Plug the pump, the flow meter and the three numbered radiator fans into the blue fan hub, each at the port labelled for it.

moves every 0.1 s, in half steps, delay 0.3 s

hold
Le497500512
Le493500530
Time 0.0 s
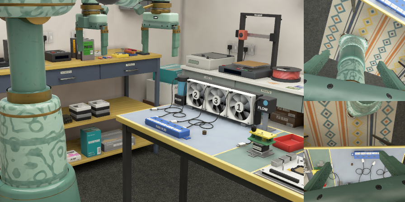C515 R505544569500600500423500564110e470492505 L447547591500600499577499436110e377493575

Le492500538
hold
L500498500
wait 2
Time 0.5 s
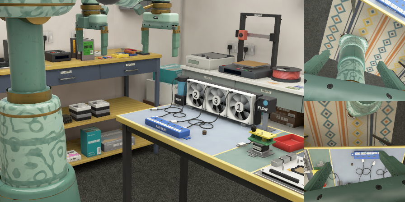C515 R505544569500600499423500564110e470492505 L447547591500600499577500436110e376493579

hold
hold
B502501505
B507504516
B514507529
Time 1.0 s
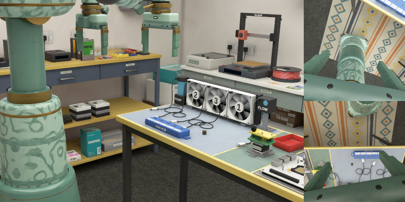C515 R505544569500600500423500564110e470492505 L447547591500600499577499436110e376493580

B519510541
B524513551
B527515558
R497498501 B529516562
B528517563
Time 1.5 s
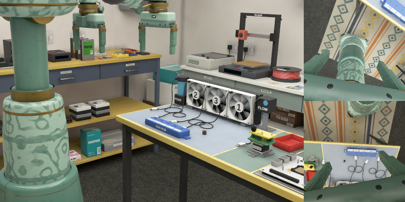C515 R502544584500600500417500556110e473492515 L443547601500600499582500443110e374493583

B528517562
B526515556
B522512547
B517509537
B511506525
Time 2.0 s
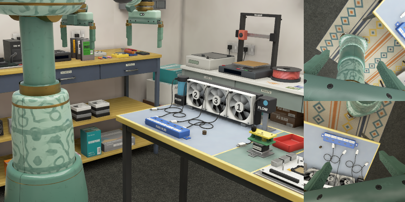C515 R490544620500600499407500537110e477492546 L429547624500600499593499463110e365493591

B505503512
hold
hold
hold
hold
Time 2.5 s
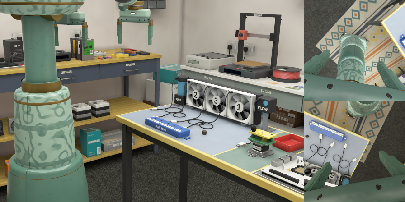C515 R482544635500600499404500527110e476492563 L421547633500600499596499472110e360493594

hold
hold
hold
hold
hold
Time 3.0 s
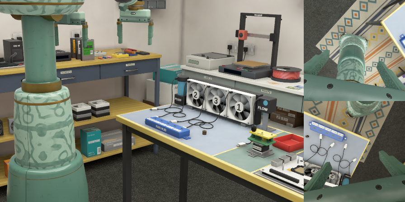C515 R483544635500600499404500527110e476492563 L421547632500600499596499472110e360493594

R503500499500496500500
R508500497500488500500
R516500494500476500500
R524500491502466501500
R531500490502458501500e534496489
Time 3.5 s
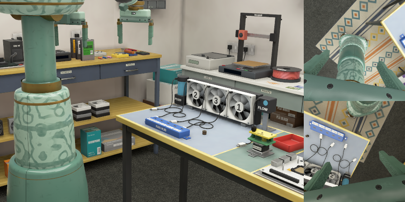C515 R483544635500600499403500526110e476492563 L421547632500600499596499472110e360493594

R537500486499450502500e536496488
R540498483499442502500e546492485
R546496481501434503500e556488481
R549494478501426503500e562484479
R553492475501420503500e564482478
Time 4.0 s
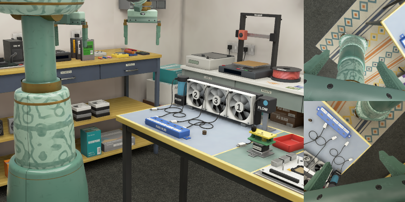C515 R490545632499600499401499489110e484491560 L421547632500600499596499472110e360493594

R555490474501418503500e564478478
R556486473501414503500
R555482470500412504500
R553480469500412504500
R551476468500412504500
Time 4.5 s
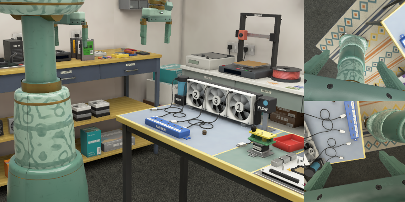C515 R504543626497600499430497428110e500487555 L421547632500600499596499472110e360493594

R550474467499414506500e560456479
R547472468499418506500e559454480
R544472469499424506500e555454481
R539472471499428506500e548456482
R534474473501434507500e540458485
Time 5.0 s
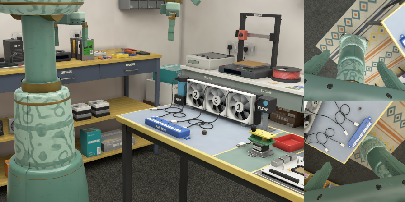C515 R518537618494600495501495400110e516478549 L421547632500600499596499472110e360492594

R528476477501442507500e533462486
R525476478499450506500e529466489
R519480482499460506500e524470491
R515484487500470504500e518476493
R510488491501478503500
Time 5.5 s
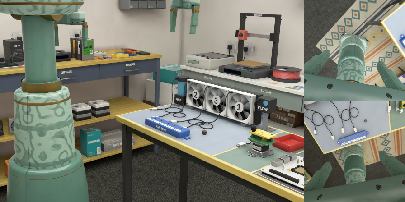C515 R527530611492599492557498418110e528466544 L421547632500600499596499472110e360492594

R505494494499488502500
hold
R500498500500500500500
hold
hold
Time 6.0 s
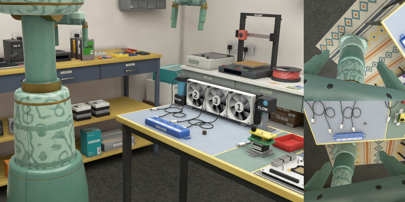C515 R530527608490599490573500432110e532461542 L421547632500600499596499472110e360493594

hold
R498504499 L500504500
R498512499e510498502 L500512500e500510500
R498520499e516500503 L498520499e500522500
R500528500e514512502 L498528499e501532498
R500534500e510522502 L500534500e500538500
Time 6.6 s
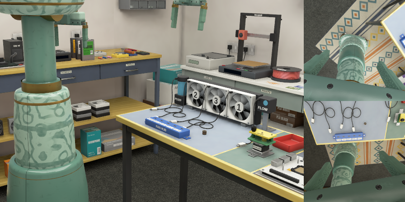C515 R530528608491599490573500432110e532461542 L421548632500600499596499472110e360493594

R500544500e509530504 L500542500e500542500
R500548500e506534505 L500550500e499544502
R500554500e505538504 L498554499e498544504
R498552499e503538503 L498552499e498544504
R500544500e504536502 L500544500e500542500
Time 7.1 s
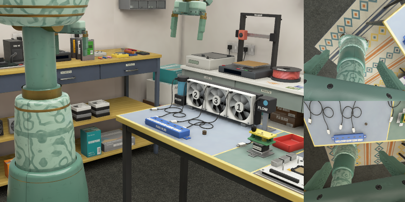C515 R530537608491599490573500432110e535465543 L421557632500600499596499472110e360501594

R498538499e504534502 L500540500e501542498
R500538500e504534502 L500538500e500542500
R500542500e504536502 L498542499e499542502
R500542500e504536502 L498542499e500542500
R498538499e504536502 L500540500e500542500
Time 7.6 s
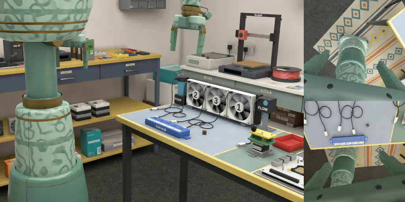C515 R530550608491599490573500432110e536475544 L421569632500600499596499472110e360512594

R498540499e504538502 L500542500e500542500
R498542499e504538502 L500542500e500542500
R500542500e504538502 L498542499e500544500
R500542500e504538502 L500542500e500544500
R500542500e504538502 L500542500e500544500
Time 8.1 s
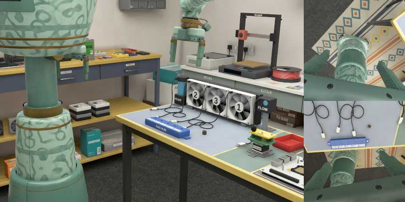C515 R530561608491599490573500432110e537484544 L421581632500600499596499472110e360523594

R500542500e503540503 L500544500e500544500
R500542500e504538502 L500542500e500544500
R498544499e503538503 L498542499e500544500
R498542499e504538502 L498540499e500544500
R500540500e504538502 L498542499e500544500
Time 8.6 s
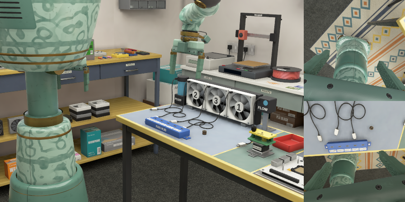C515 R531572608491599490573500432110e538494545 L421592632500600499596499472110e360534594

R500542500e504538502 L500544500e500544500
R500542500e503538503 L500542500e500544500
R501544498e503538503 L500542500e500544500
R501540498e504536502 L501540498e500544500
R498542499e503538503 L501544498e500544500
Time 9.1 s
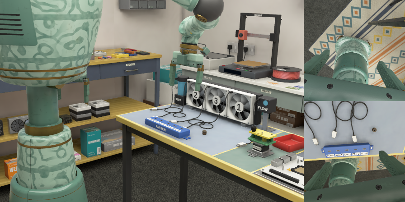C515 R530583608491599490573500432110e539504545 L421603632500600499596499472110e360546594

R497540501e505538504 L500542500e500544500
R500542500e505536504 L498542499e500544500
R500540500e505534504 L500540500e500544500
R498538499e507534503 L500538500e500544500
R498530499e507530503 L500530500e503546499
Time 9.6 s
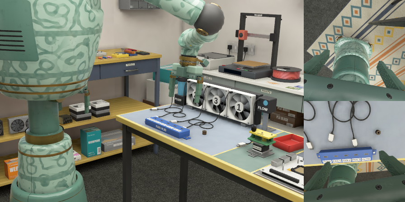C515 R530594608491599490573500432110e540514546 L421614632500600499596499472110e360557594

R500522500e507520503 L498522499e501534498
R500512500e505510504 L500514500e501518498
Re501502503
hold
hold
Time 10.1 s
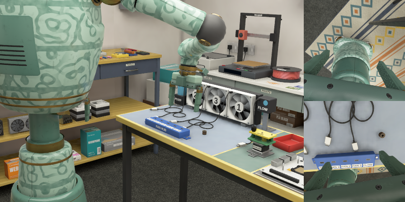C515 R531602609491599490573500432110e542522546 L421622632500600499596499472110e360568594

hold
R503520499499498502460
R505540498497498501460
R505554498497500501460
R503554499500500500460
R501542498500500500475
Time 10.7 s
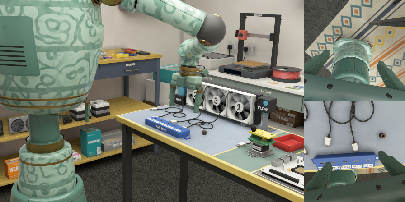C515 R531604608491599490573500432092e542523547 L421623632500600499596499472110e360569594

R500524500
R500510500
hold
hold
hold
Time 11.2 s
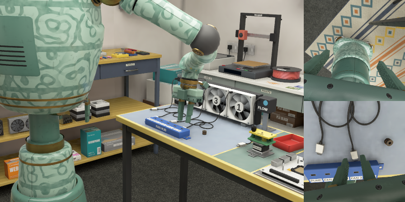C515 R531615608490599488574500432027e538530549 L421623632500600499596499472110e360569594

R500512500500502500500
R499526502501502498500
R499532502
R500526500
R500520500
R500514500
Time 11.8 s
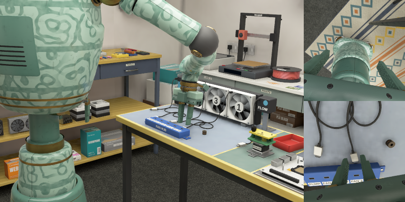C515 R532618608490599489573499432027e537531549 L421623632500600499596499472110e360569594

hold
hold
hold
R500502500502500501473
hold
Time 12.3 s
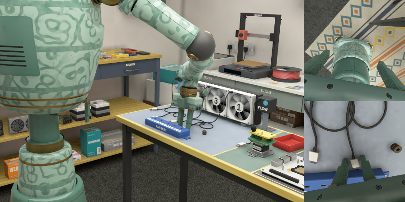C515 R532623608491599489573499432027e535534550 L421623632500600499596499472110e360569594

hold
hold
R499494502504502495500
R498480504509502489500
R498464504519502478500
R494452504527504468500 L498498499
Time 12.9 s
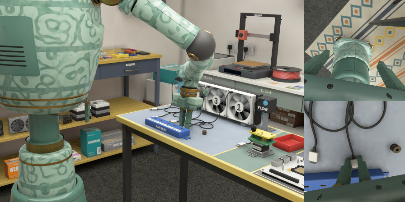C515 R532623608491599489573500432015e536534550 L421623632500600499596499472110e360569594

R486448507534504463500
R476446509539504456500
R468450512543504453500
R462456516545506452500
R460464517546506451500
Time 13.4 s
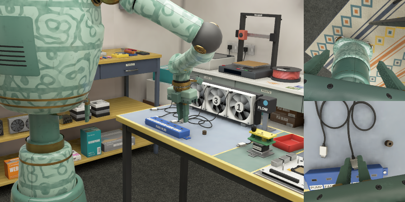C515 R531614609512599508571497430015e539526542 L421623632500600499596499472110e360569594

R460474517547508449500
R460484515547508449500
R462494511545508448500
R464504508543506449500
R469514506541506453500
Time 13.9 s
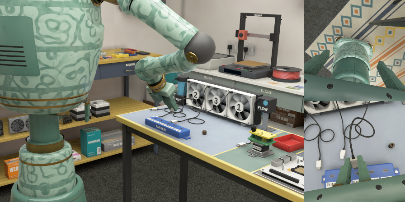C515 R521603613551575542566497425015e531536534 L421623632500600499596499472110e360569594

R478516505535504461500
R485516504527502468500
R492516503519502478500
R495516502510500487500
R497510501504500495500 L500500500
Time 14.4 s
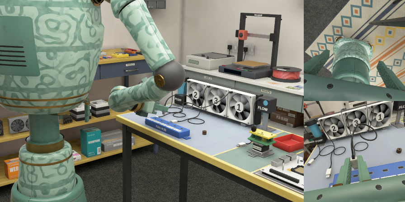C515 R512605616576528559561499421015e510555533 L421623632500600499596499472110e360569594

R498506499
hold
hold
hold
R498506499
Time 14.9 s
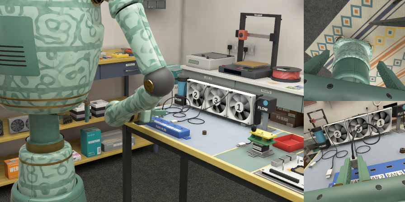C515 R511608616578514560561500421015e504559535 L421623632500600499596499472110e360569594

R497514501499498497500
R497516501
R498514499
R498512499
R500510500497500501500
hold
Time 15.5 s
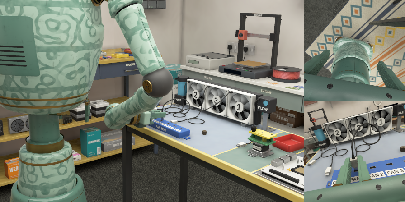C515 R511610616578513561562499421015e503560536 L421623632500600499596499472110e360569594

hold
R501514498498500504500
R499522497
R499528497496500505500
R499532497494500508500
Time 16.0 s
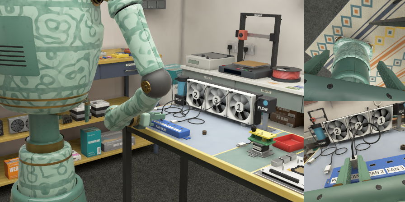C515 R510611616578514561562499421015e502560537 L421623632500600499596499472110e360569594

R500530496
R500532496
hold
R499522497
R499506497496500505500
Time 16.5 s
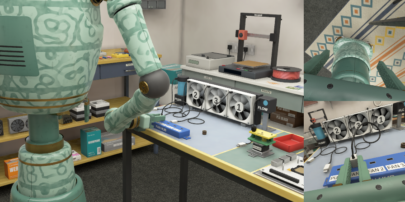C515 R510613616578512561562499421016e501561538 L420623632501600499596499472110e360569594

R501494498499500502500
R501490498500500500500
hold
hold
R498498499500500500500
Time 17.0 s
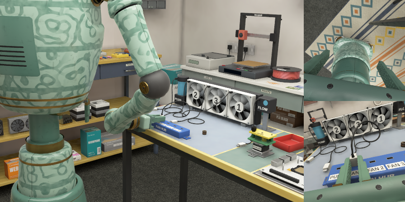C515 R510614616578513561562499421015e501561537 L421623632500600499596499472110e360569594

hold
hold
R499498497
R500500500
hold
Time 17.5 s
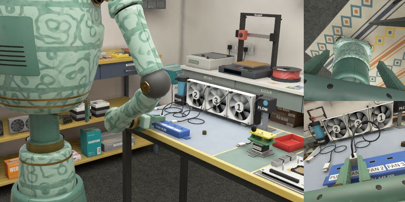C515 R510614617578515561562499421015e502561537 L421623632500600499596499472110e360569594

hold
hold
R500500500500500500512
hold
hold
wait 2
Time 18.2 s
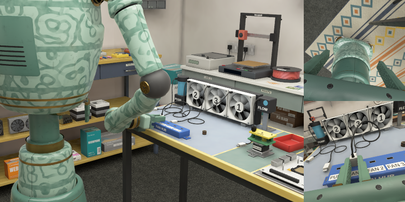C515 R510614617578514561562499421017e501561537 L421623632500600499596499472110e360569594

R498486499499500502500
R499468497497502507500
R501448498490506517500
R502434501484508530500
R505426504479510541500
R509424509477510547500
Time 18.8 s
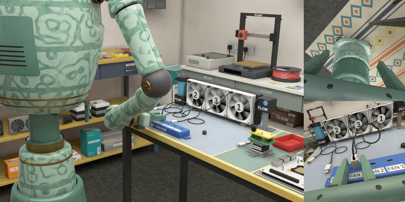C515 R510611616578517560561500421027e503560536 L421623632500600499596499472110e360569594

R514432513474512552500e527482499
R517446516475512555500
R521464522475512557500
R524484524473512556500
R524502524473512556500
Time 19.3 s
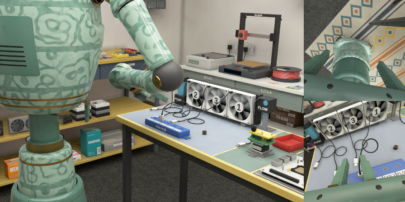C515 R513593618570555546552505415027e511553531 L421623632500600499596499472110e360569594

R525520522472512558500
R525540522472512558500
R523556521472512558500
R519568517474512554500
R514574513476512548500e502502560
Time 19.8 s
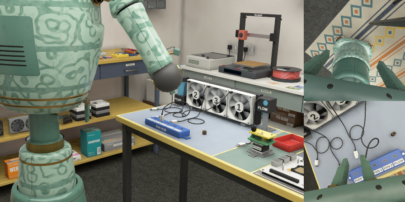C515 R519590624536591522539507408027e510557542 L421623632500600499596499472110e360569594

R507570508483510538500
R503562503488506527500
R502548501493504515500
R500534500
R500518500500500500500
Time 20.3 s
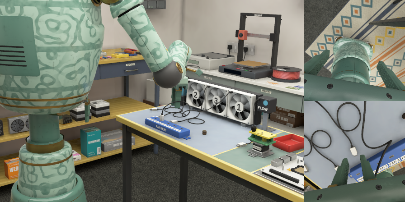C515 R524608628493600499527501404027e511558558 L421623632500600499596499472110e360569594

hold
hold
hold
R500500500500494500500
R498502499500488500500
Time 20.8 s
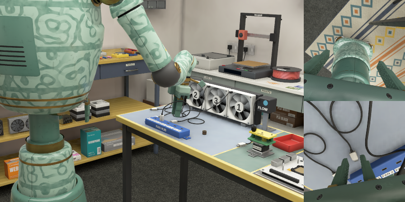C515 R524615628486599496526500403027e511558561 L421623632500600499596499472110e360569594

R499512502500480500500
R498524504500478500500
R498530504500484500500
R498528499
R501520498
R500512500
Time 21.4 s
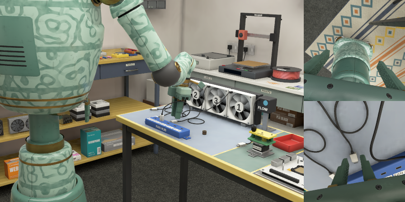C515 R524618629487599494537499407027e511558562 L421623632500600499596499472110e360569594

R500506500
hold
hold
hold
hold
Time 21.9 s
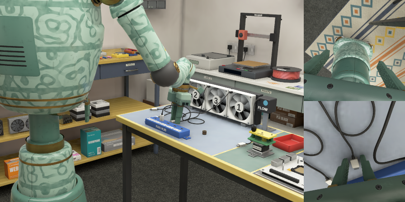C515 R524623629487599494540499408027e510558564 L421623632500600499596499472110e360569594

R498500499
hold
hold
R499500497500500500473
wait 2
R500500500
R500488500502500496500
R501466498504498491500e498502479
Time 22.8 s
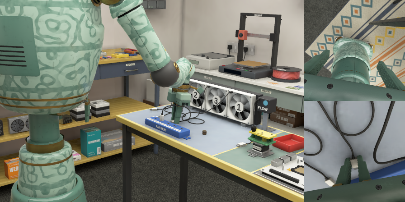C515 R524623628487599494540499408015e510558563 L421623632500600499596499472110e360569594

R500440496510498483500e501502463
R500416491516496474500e507498450
R498400484519496467500e512494440
R497388477522494460500e511492432
R497394468526492452500e507488424
R496404459530492448500e504482412
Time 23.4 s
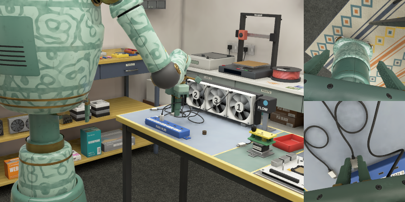C515 R524612628499600501542501409015e510558556 L421623632500600499596499472110e360569594

R496428450530492448500
R496450446533492445500
R497474444534492443500
R498498446534492443500
R499524449533492445500
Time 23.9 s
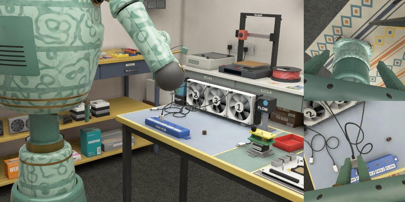C515 R523587619538589525548504413015e512554535 L421623632500600499596499472110e360569594

R499548453533492445500e489478456
R497564462531492446500e476504480
R499572473528492451500
R499570482522492460500
R500564491518494471500
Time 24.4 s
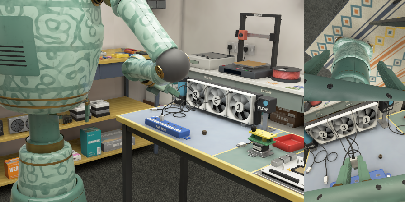C515 R523589605571549550556503417015e512543513 L421623632500600499596499472110e360569594

R502548496510498483500
R501532498
R501518498
R500508500500500500500
hold
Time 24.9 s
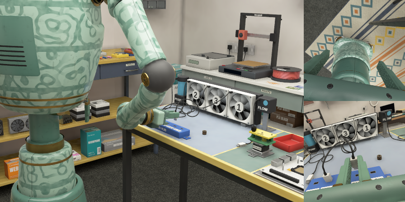C515 R522606601578515561561500421015e503551517 L421623632500600499596499472110e360569594

hold
hold
hold
hold
R500498500
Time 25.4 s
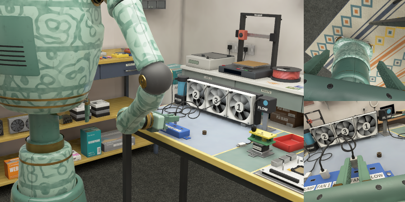C515 R522609601578514561561499421015e501553518 L421623632500600499596499472110e360569594

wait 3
R499506502500498500500
R499512502
R499514502
R500512500
R498510499
R500510500499500502500
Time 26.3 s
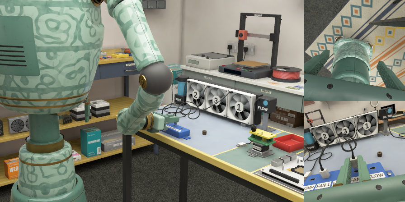C515 R522610601578514561562499422015e501553518 L421623632500600499596499472110e360569594

hold
hold
hold
R501512498
R501518498497500503500
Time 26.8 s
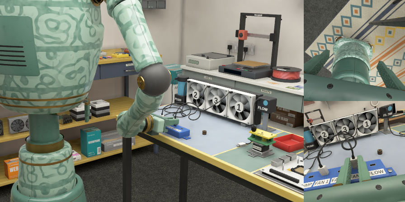C515 R522612601578514561562499422015e500554519 L421623632500600499596499472110e360569594

R501524498496500505500
R499528497495500506500
R499526497
R499528497494500508500
hold
R499522497494500508500
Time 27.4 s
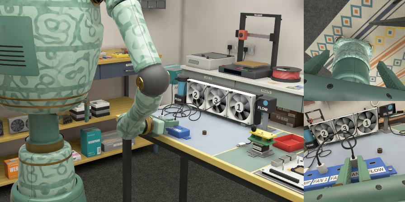C515 R522613601578513561562499422015e500555520 L421623632501600499596499472110e360568594

R501510498496500505500
R501498498499500502500
R500494500
hold
R500494500
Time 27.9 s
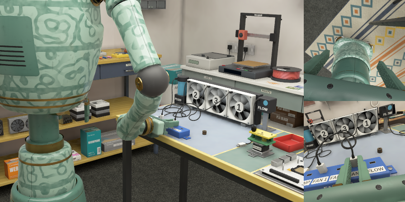C515 R522614601578513561562499422015e499555520 L421623632500600499596499472110e360569594

hold
R498498499500500500500
hold
hold
hold
R500498500
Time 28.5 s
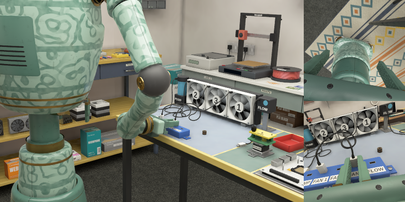C515 R522614601578515561562499422015e500554520 L421623632500600499596499472110e360569594

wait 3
R500500500500500500512
hold
R498500499
R498486499499500502500
R496468498495500506500
R494448504488500517500
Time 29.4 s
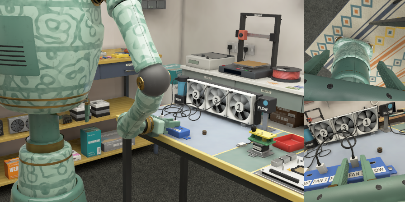C515 R522613601578515561562499422027e500554520 L421623632500600499596499472110e360569594

R491434509480500526500
R486426522471500535500
R479424537466500542500e539474500
R473434551464500545500e523504528
R470448563464498547500
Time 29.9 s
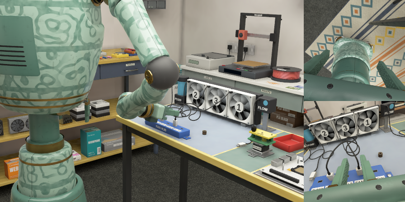C515 R521602602575532558562499421027e506548515 L421623632500600499596499472110e360569594

R468468571463498549500
R467486575460498550500
R467504579460500550500
R467522579462500551500
R471540575462500551500
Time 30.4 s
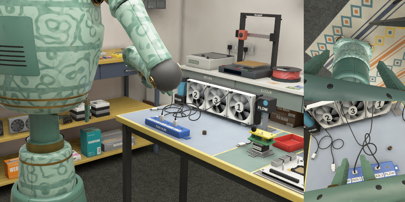C515 R515589617552575540562499421027e509552524 L421623632500600499596499472110e360569594

R475556566463498549500
R477568556464498547500
R483574543468500543500
R489572526474502534500
R494564513482502525500
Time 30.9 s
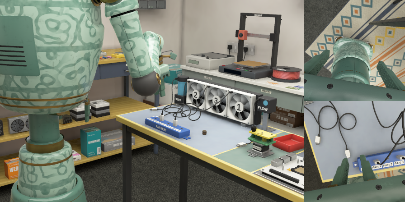C515 R507598637512599509563499422027e494565560 L421623632500600499596499472110e360569594

R498550504490500513500
R502534501
R501518498
hold
hold
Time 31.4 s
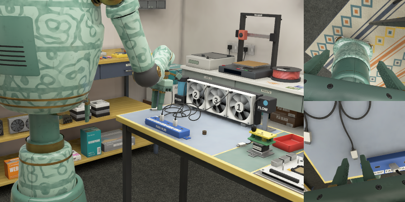C515 R505614642489599490563499422027e495561577 L421623632500600499596499472110e360569594

R500502500
R498514499
R498528499
R498532499
R498528499
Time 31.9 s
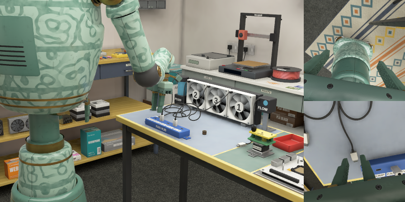C515 R505616642489599491563499422027e495562576 L421623632500600499596499472110e360569594

R500518500502500501500
R500512500
R500506500
R498502499
hold
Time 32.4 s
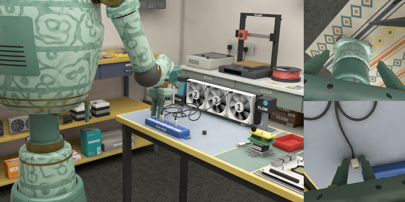C515 R505622642489599491563500422027e496561576 L421623632500600499596499472110e360569594

hold
R498502499500500500473
hold
hold
hold
R499490502503500499500e491504496
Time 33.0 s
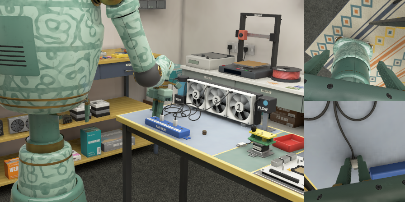C515 R505623642489599491563500422015e496561576 L421623632500600499596499472110e360569594

R500468500508500493500
R502438495512500483500
R503414488517500477500
R506400481522500470500
R508390473528502462500e491512437
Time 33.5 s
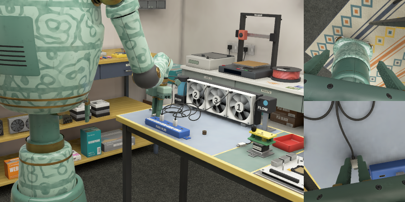C515 R505618642493600495563500422015e495562575 L421623632500600499596499472110e360569594

R511392461533502456500e498508422
R517406448536500453500e516500404
R521426439537500451500e541484385
R521448433538502449500e559462373
R521474433538502449500e568442373
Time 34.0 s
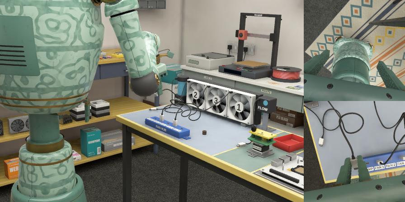C515 R508590634528593522562500422015e495565554 L421623632500600499596499472110e360569594

R521500433541500448500e564432382
R521526439541500448500e546438407
R521548444540500450500
R518564455537500451500
R513574466533500456500
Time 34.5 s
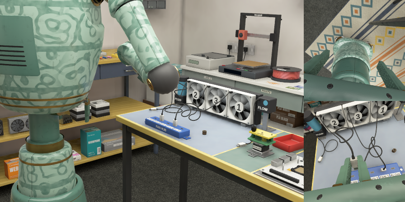C515 R513585618561563547561499421015e507555529 L421623632500600499596499472110e360568594

R507570479527498464500
R503562488520498474500
R502548495514500484500
R503532497
R503518499501500498500
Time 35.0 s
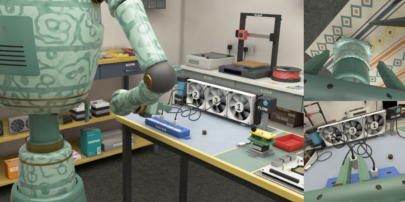C515 R516604609577518561562500421015e503554522 L421623632500600499596499472110e360568594

hold
hold
hold
R497504501
R497510501501500498500
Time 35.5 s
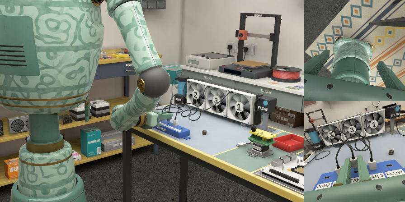C515 R517609609578514561562500421015e500556524 L421623632500600499596499472110e360568594

R497512501
R500510500
R500510500
R498510499497500501500
hold
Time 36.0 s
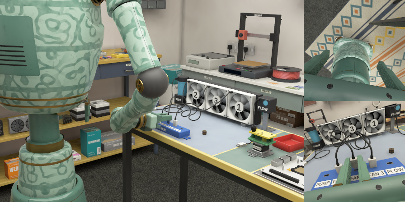C515 R516611609578513561562499421015e499557525 L421623632500600499596499472110e360568594

hold
hold
R499512497498500504500
R499518497
R499524497498500505500
R499530497495500506500
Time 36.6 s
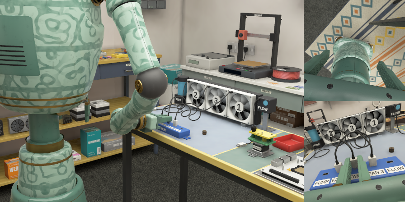C515 R516612609578513561562499421015e499558525 L421623632500600499596499472110e360568594

R499528497494500508500
R499528497
R499526497
R499522497494500508500
R499508497496500505500
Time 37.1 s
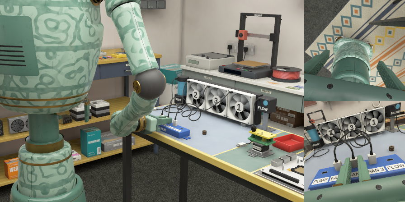C515 R516613609578512561562499421015e498559527 L420623632501600499596499472110e360568594

R498498499499500502500
R498494499
R498494499500500500500
hold
hold
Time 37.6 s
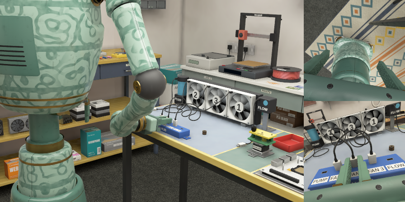C515 R516613609578513561562499421015e498559526 L421623632500600499596499472110e360569594

R498498499500500500500
hold
hold
hold
R500500500
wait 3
R500500500500500500512
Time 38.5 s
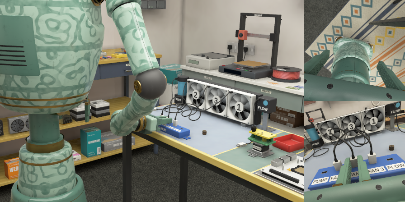C515 R516613609578513561562499421015e498558526 L421623632500600499596499472110e360568594

hold
hold
hold
R498494499
R497478501498502504500
R497460503495504511500
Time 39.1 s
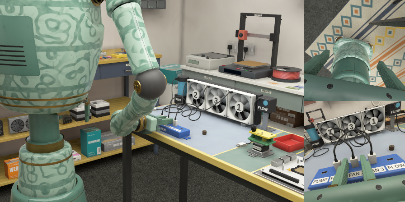C515 R516613609578513561562499421027e498558526 L421623632500600499596499472110e360568594

R493442510490508522500
R490432522485510533500
R488428541482510540500
R485432559480512546500
R483442573480512546500e466540561
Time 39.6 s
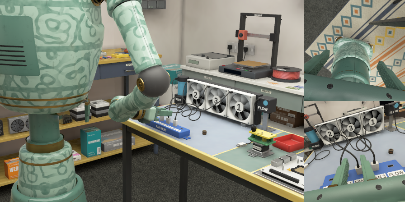C515 R515604610579525557558502419027e500556523 L421623632500600499596499472110e360568594

R480456583480512546500e448552593
R481472592481512546500e432554623
R480484598481512548500e422544645
R481498601479512547500
R480510603479512547500
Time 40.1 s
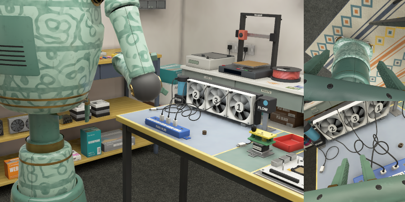C515 R511589628566564540546507412027e494562533 L421623632500600499596499472110e360568594

R482524599481512546500
R484534596481514546500
R484548589481514548500
R486560579479512547500
R492570562480512544500
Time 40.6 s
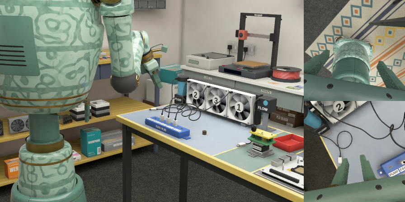C515 R507591654536591520533507406027e477567572 L421623632500600499596499472110e360568594

R495572546485512539500
R498566525489510530500
R501556512494508519500
R504542502
R505526498
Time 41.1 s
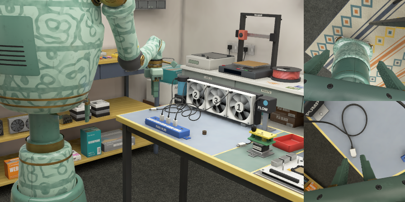C515 R503607672499600500521501402027e481553601 L421623632500600499596499472110e360568594

R505512498
R503504497
hold
hold
R499516497497500501500
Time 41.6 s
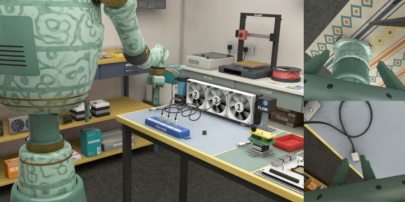C515 R504615673493600499519500402027e486548605 L421623632500600499596499472110e360568594

R496530498497498501500
R498534499
R500528500
R500520500
R500512500
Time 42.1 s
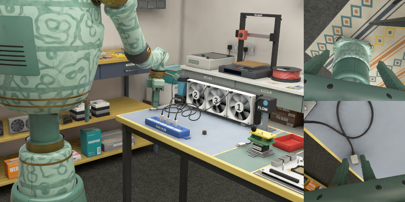C515 R503619672493600497520499402027e487547606 L421623632500600499596499472110e360568594

R500506500
hold
hold
R501504498499500502473
hold
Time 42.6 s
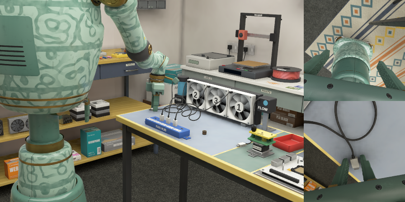C515 R503623672493600498520499402027e488545608 L421623632500600499596499472110e360568594

R500504500500500500500
hold
R499500497
R500482496501498494500
R500458496504498486500
R500432491508496477500
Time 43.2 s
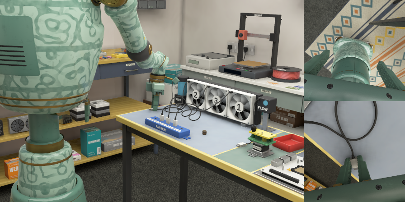C515 R504623672493600498520499402015e488545608 L421623632500600499596499472110e360568594

R501412483512492473500
R501400472516490465500
R503396460517490457500
R500404447519490454500
R501416435520488450500
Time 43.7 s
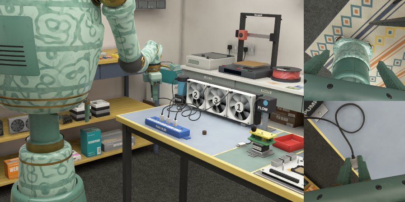C515 R504607670509599506524503403015e481554598 L421623632500600499596499472110e360568594

R502434426520488450500
R501450419521488448500
R503470416523486449500
R502488413523486449500
R501508415523486449500
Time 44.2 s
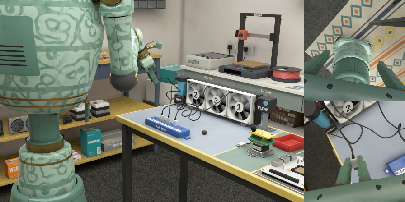C515 R504586655547584526537508407015e476566576 L421623632500600499596499472110e360568594

R500524421524486447500
R501544430523486449500
R501558439522488451500
R502568452520488454500
R501570468518488460500
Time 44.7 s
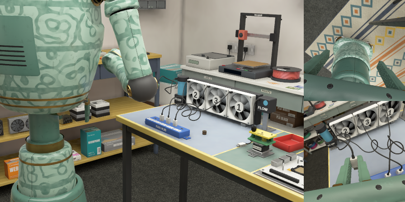C515 R504587634573548548552506415015e492565544 L421623632500600499596499472110e360568594

R500562480514490469500
R500552489510494478500
R502536496505498489500
R501524498
R500512500500500500500
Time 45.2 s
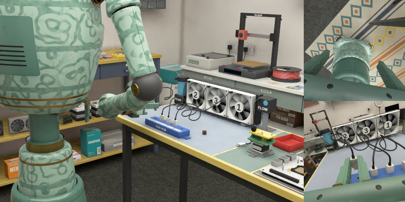C515 R504604624578512561561500421015e495563536 L421623632500600499596499472110e360568594

hold
R500500500
hold
hold
R499504502
R499510502
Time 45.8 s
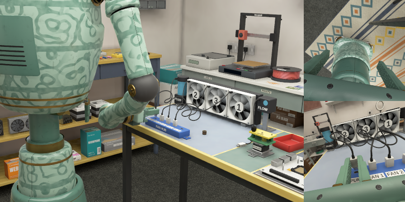C515 R505609624578508562562499421015e493564538 L421623632500600499596499472110e360568594

R499512502
R500512500
R498510499
R498510499499500502500
hold
hold
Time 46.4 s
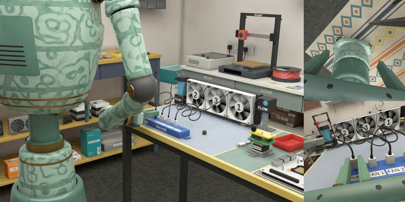C515 R504611624578508562562499421015e492564540 L421623632500600499596499472110e360568594

hold
R499512497
R499518497497500503500
R499524497496500505500
R499530497
R499526497495500506500
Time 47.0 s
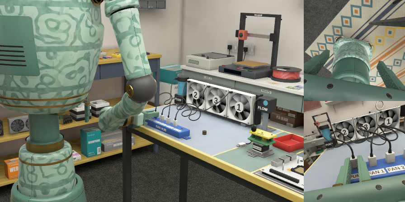C515 R504612624578507562562499421015e491565540 L421623632500600499596499472110e360568594

R499526497
hold
R499522497
R499510497496498505500
R499498497499498502500
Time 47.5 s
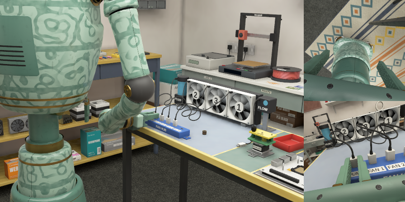C515 R504613624579506561562499421015e490565541 L420623632501600499596499472110e360568594

R499496497
hold
hold
R498498499
hold
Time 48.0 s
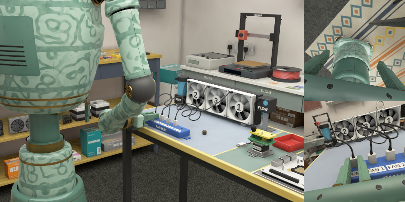C515 R504613624578507562562499422015e491565540 L421623632500600499596499472110e360569594

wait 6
R500500500500500500511
hold
hold
R499488497498500504500
R501470494494502508500
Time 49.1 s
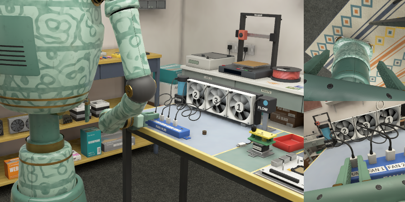C515 R504613624578507562562499422024e491565541 L421623632500600499596499472110e360568594

R509450489488502517500
R520436480481504527500
R534432467476504535500
R551432455473506541500
R566438446472506542500e581430442
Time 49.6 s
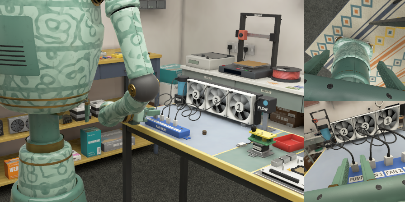C515 R505608623578515561561500421026e494563536 L421623632500600499596499472110e360568594

R577448440472506542500
R586462435473504541500
R590474431473504541500
R590484431475506537500
R585492437476506533500e579350494
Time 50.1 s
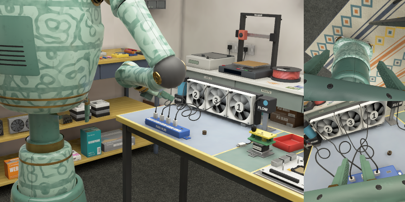C515 R519592611568555548557501418026e513547521 L421623632500600499596499472110e360568594

R583500443475506532500e532396477
R589508439474508534500e488456458
R599514430474508534500e468498453
R603524428473506536500e476520476
R596534431471506540500e493530506
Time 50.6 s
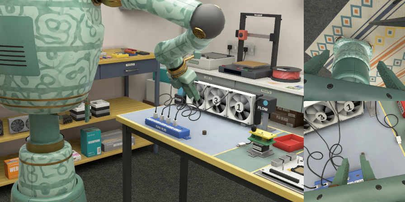C515 R542589594546584530554501416026e534512514 L421623632500600499596499472110e360568594

R587546438470506543500e516528538
R574556448472506542500e539510565
R557556460475504537500e548496579
R543552469478504530500e539504579
R533548475480506524500e522528573
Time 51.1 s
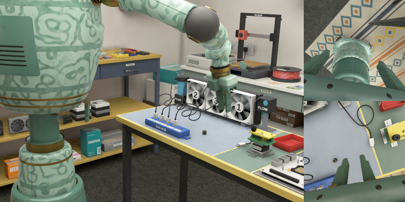C515 R566596577515599506549498413026e531516512 L421623632500600499596499472110e360568594

R526548481485506519500
R516546489489502515500
R505536498
R500522500
hold
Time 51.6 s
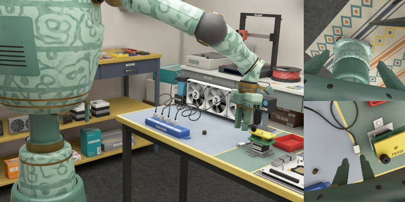C515 R577610569487598487546495411026e539521531 L421623632500600499596499472110e360569594

hold
R500500500500500500500
hold
hold
R502514495
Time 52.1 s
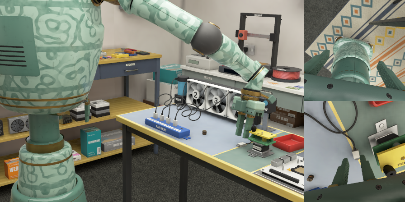C515 R578615568484598485547494412026e537527536 L421623632500600499596499472110e360569594

R505528489500502500500
R504534491
R503528497
R500520500
R500512500
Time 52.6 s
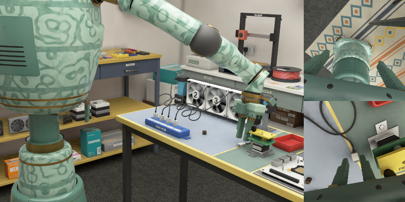C515 R578618567483597485546494412026e537529538 L421623632500600499596499472110e360569594

R500506500
hold
hold
R500506500500500500474
hold
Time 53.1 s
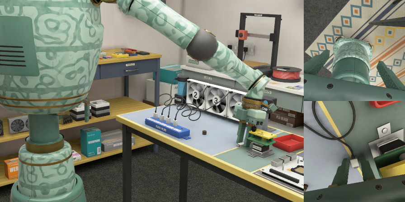C515 R579622567483598485546494411026e535533541 L421623632501600499596499472110e360569594

hold
hold
R502502496499502497500
R502482495501500494500
R500458496505498489500
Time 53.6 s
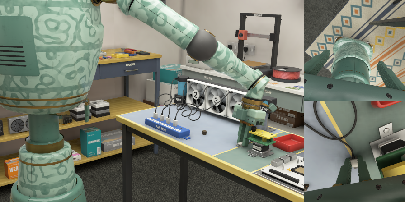C515 R578622568483598486546495411015e535533541 L421623632501600499596499472110e360569594

R494436499512498483500
R485426504515498481500e510416419
R478424510515496481500e500422426
R474428515516496479500
R471430516518496475500
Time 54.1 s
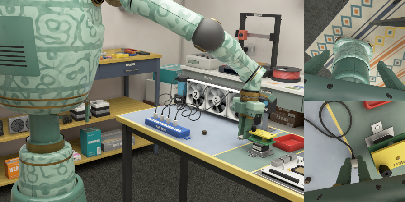C515 R578613567493599491546495411015e537524530 L421623632500600499596499472110e360569594

R464426517520496470500
R450422524525494463500
R436426531528494458500
R425440536531494455500
R418458540531494455500
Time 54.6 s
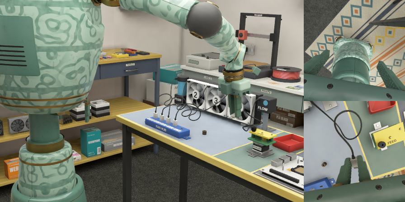C515 R571595571516598507549498413015e532512510 L421623632500600499596499472110e360569594

R415476543532494453500e384582461
R417494544534494454500e361598477
R417512544534494454500e344598491
R426528539531496455500e344580507
R439540534530496458500e350564521
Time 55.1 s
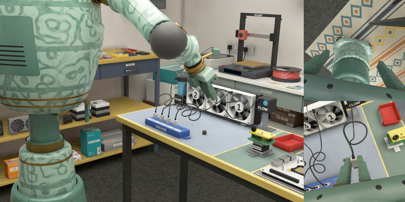C515 R550584581551579533554500416015e508524494 L421623632500600499596499472110e360568594

R450546528525494463500e356552534
R463546519520494470500e375542540
R475540511514496478500e396532546
R485536504511496481500e414526549
R488536503508498482500e438520545
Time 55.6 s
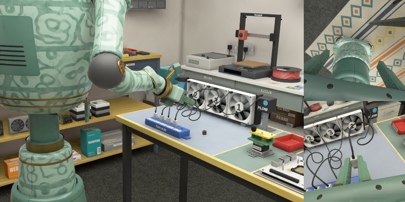C515 R533592591572545552558501419015e470544497 L421623632500600499596499472110e360568594

R487542505509498484500e482518529
R490544509509496484500e533516508
R493542506511496485500e553514500
R498530504
R499518502503498497500
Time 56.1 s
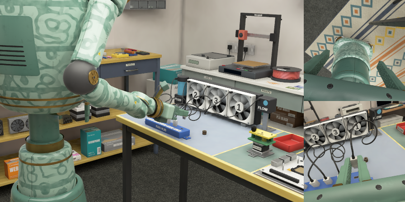C515 R529603593577528558560500420015e451551508 L421623632500600499596499472110e360568594

R499508502
hold
hold
R497506501500502500500
R493514501
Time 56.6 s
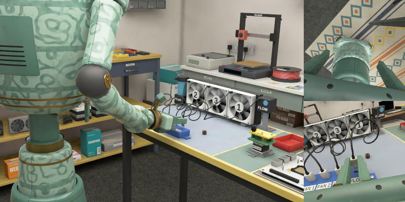C515 R528609593577521560562500421015e460553508 L421623632500600499596499472110e360569594

R495516502
R497512501
R500510500499500502500
R500510500
hold
R498508499497500503500
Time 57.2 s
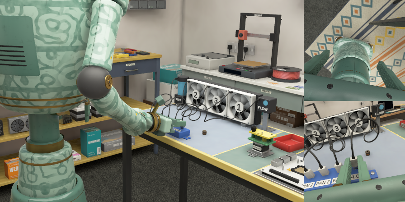C515 R527612594577521560561500421015e460554510 L421623632500600499596499472110e360569594

hold
hold
R499512497
R499518497498500504500
R499526497498500505500
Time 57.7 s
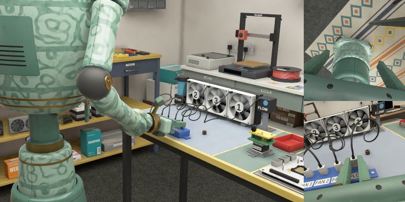C515 R527612594577522559561499421015e460555510 L421623632500600499596499472110e360568594

R499530497
R499526497495500506500
R499528497494500508500
hold
R499524497
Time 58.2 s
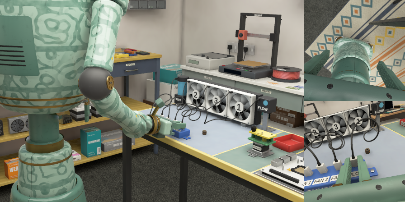C515 R527614594578521560561499421015e461555511 L421623632501600499596499472110e360568594

R499512497498500505500
R499500497499500502500
R498498499
R500498500500500500500
hold
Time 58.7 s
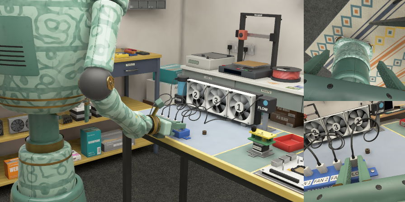C515 R527614594578521560561500421015e461555511 L421623632500600499596499472110e360569594

hold
R498498499500500500514
hold
hold
hold
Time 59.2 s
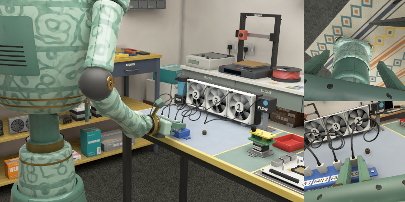C515 R527614594577521560561500421016e461555511 L421623632500600499596499472110e360569594

hold
Re512498497
Re523498493
R500498500e525496489
R494484493496500505500e499488482
R484466486491502511500e468476473
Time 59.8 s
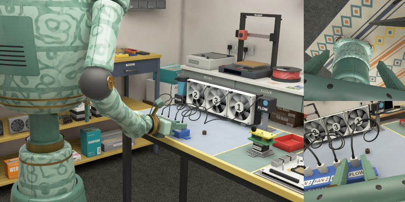C515 R527613594578521560561500421029e462555510 L421623632500600499596499472110e360568594

R474442480486502518500e434460466
R470424478485500519500e419452466
R475422482486500518500e447454466
R484436491489500515500e494464464
R493458497491498511500
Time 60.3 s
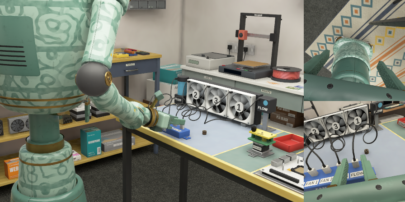C515 R524607591576530557560499420029e458550505 L421623632500600499596499472110e360569594

R496478498495498506500
R498492499497500503500
hold
R500498500500500500500
R500500500
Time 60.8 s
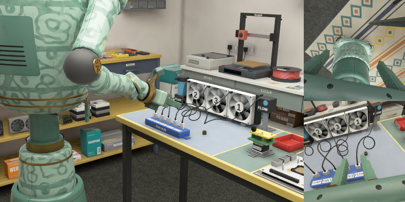C515 R521593588571544554561499421029e455541497 L421623632500600499596499472110e360568594

hold
hold
hold
hold
hold
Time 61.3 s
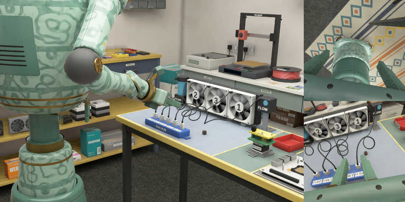C515 R521593588571545554561499421029e455541496 L421623632500600499596499472110e360568594

hold
hold
hold
hold
hold
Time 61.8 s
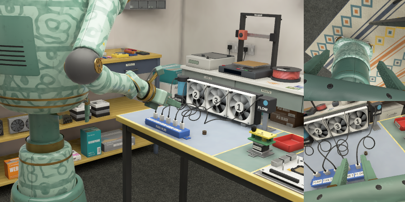C515 R521593588571545554561499421029e455541496 L421623632500600499596499472110e360568594

done
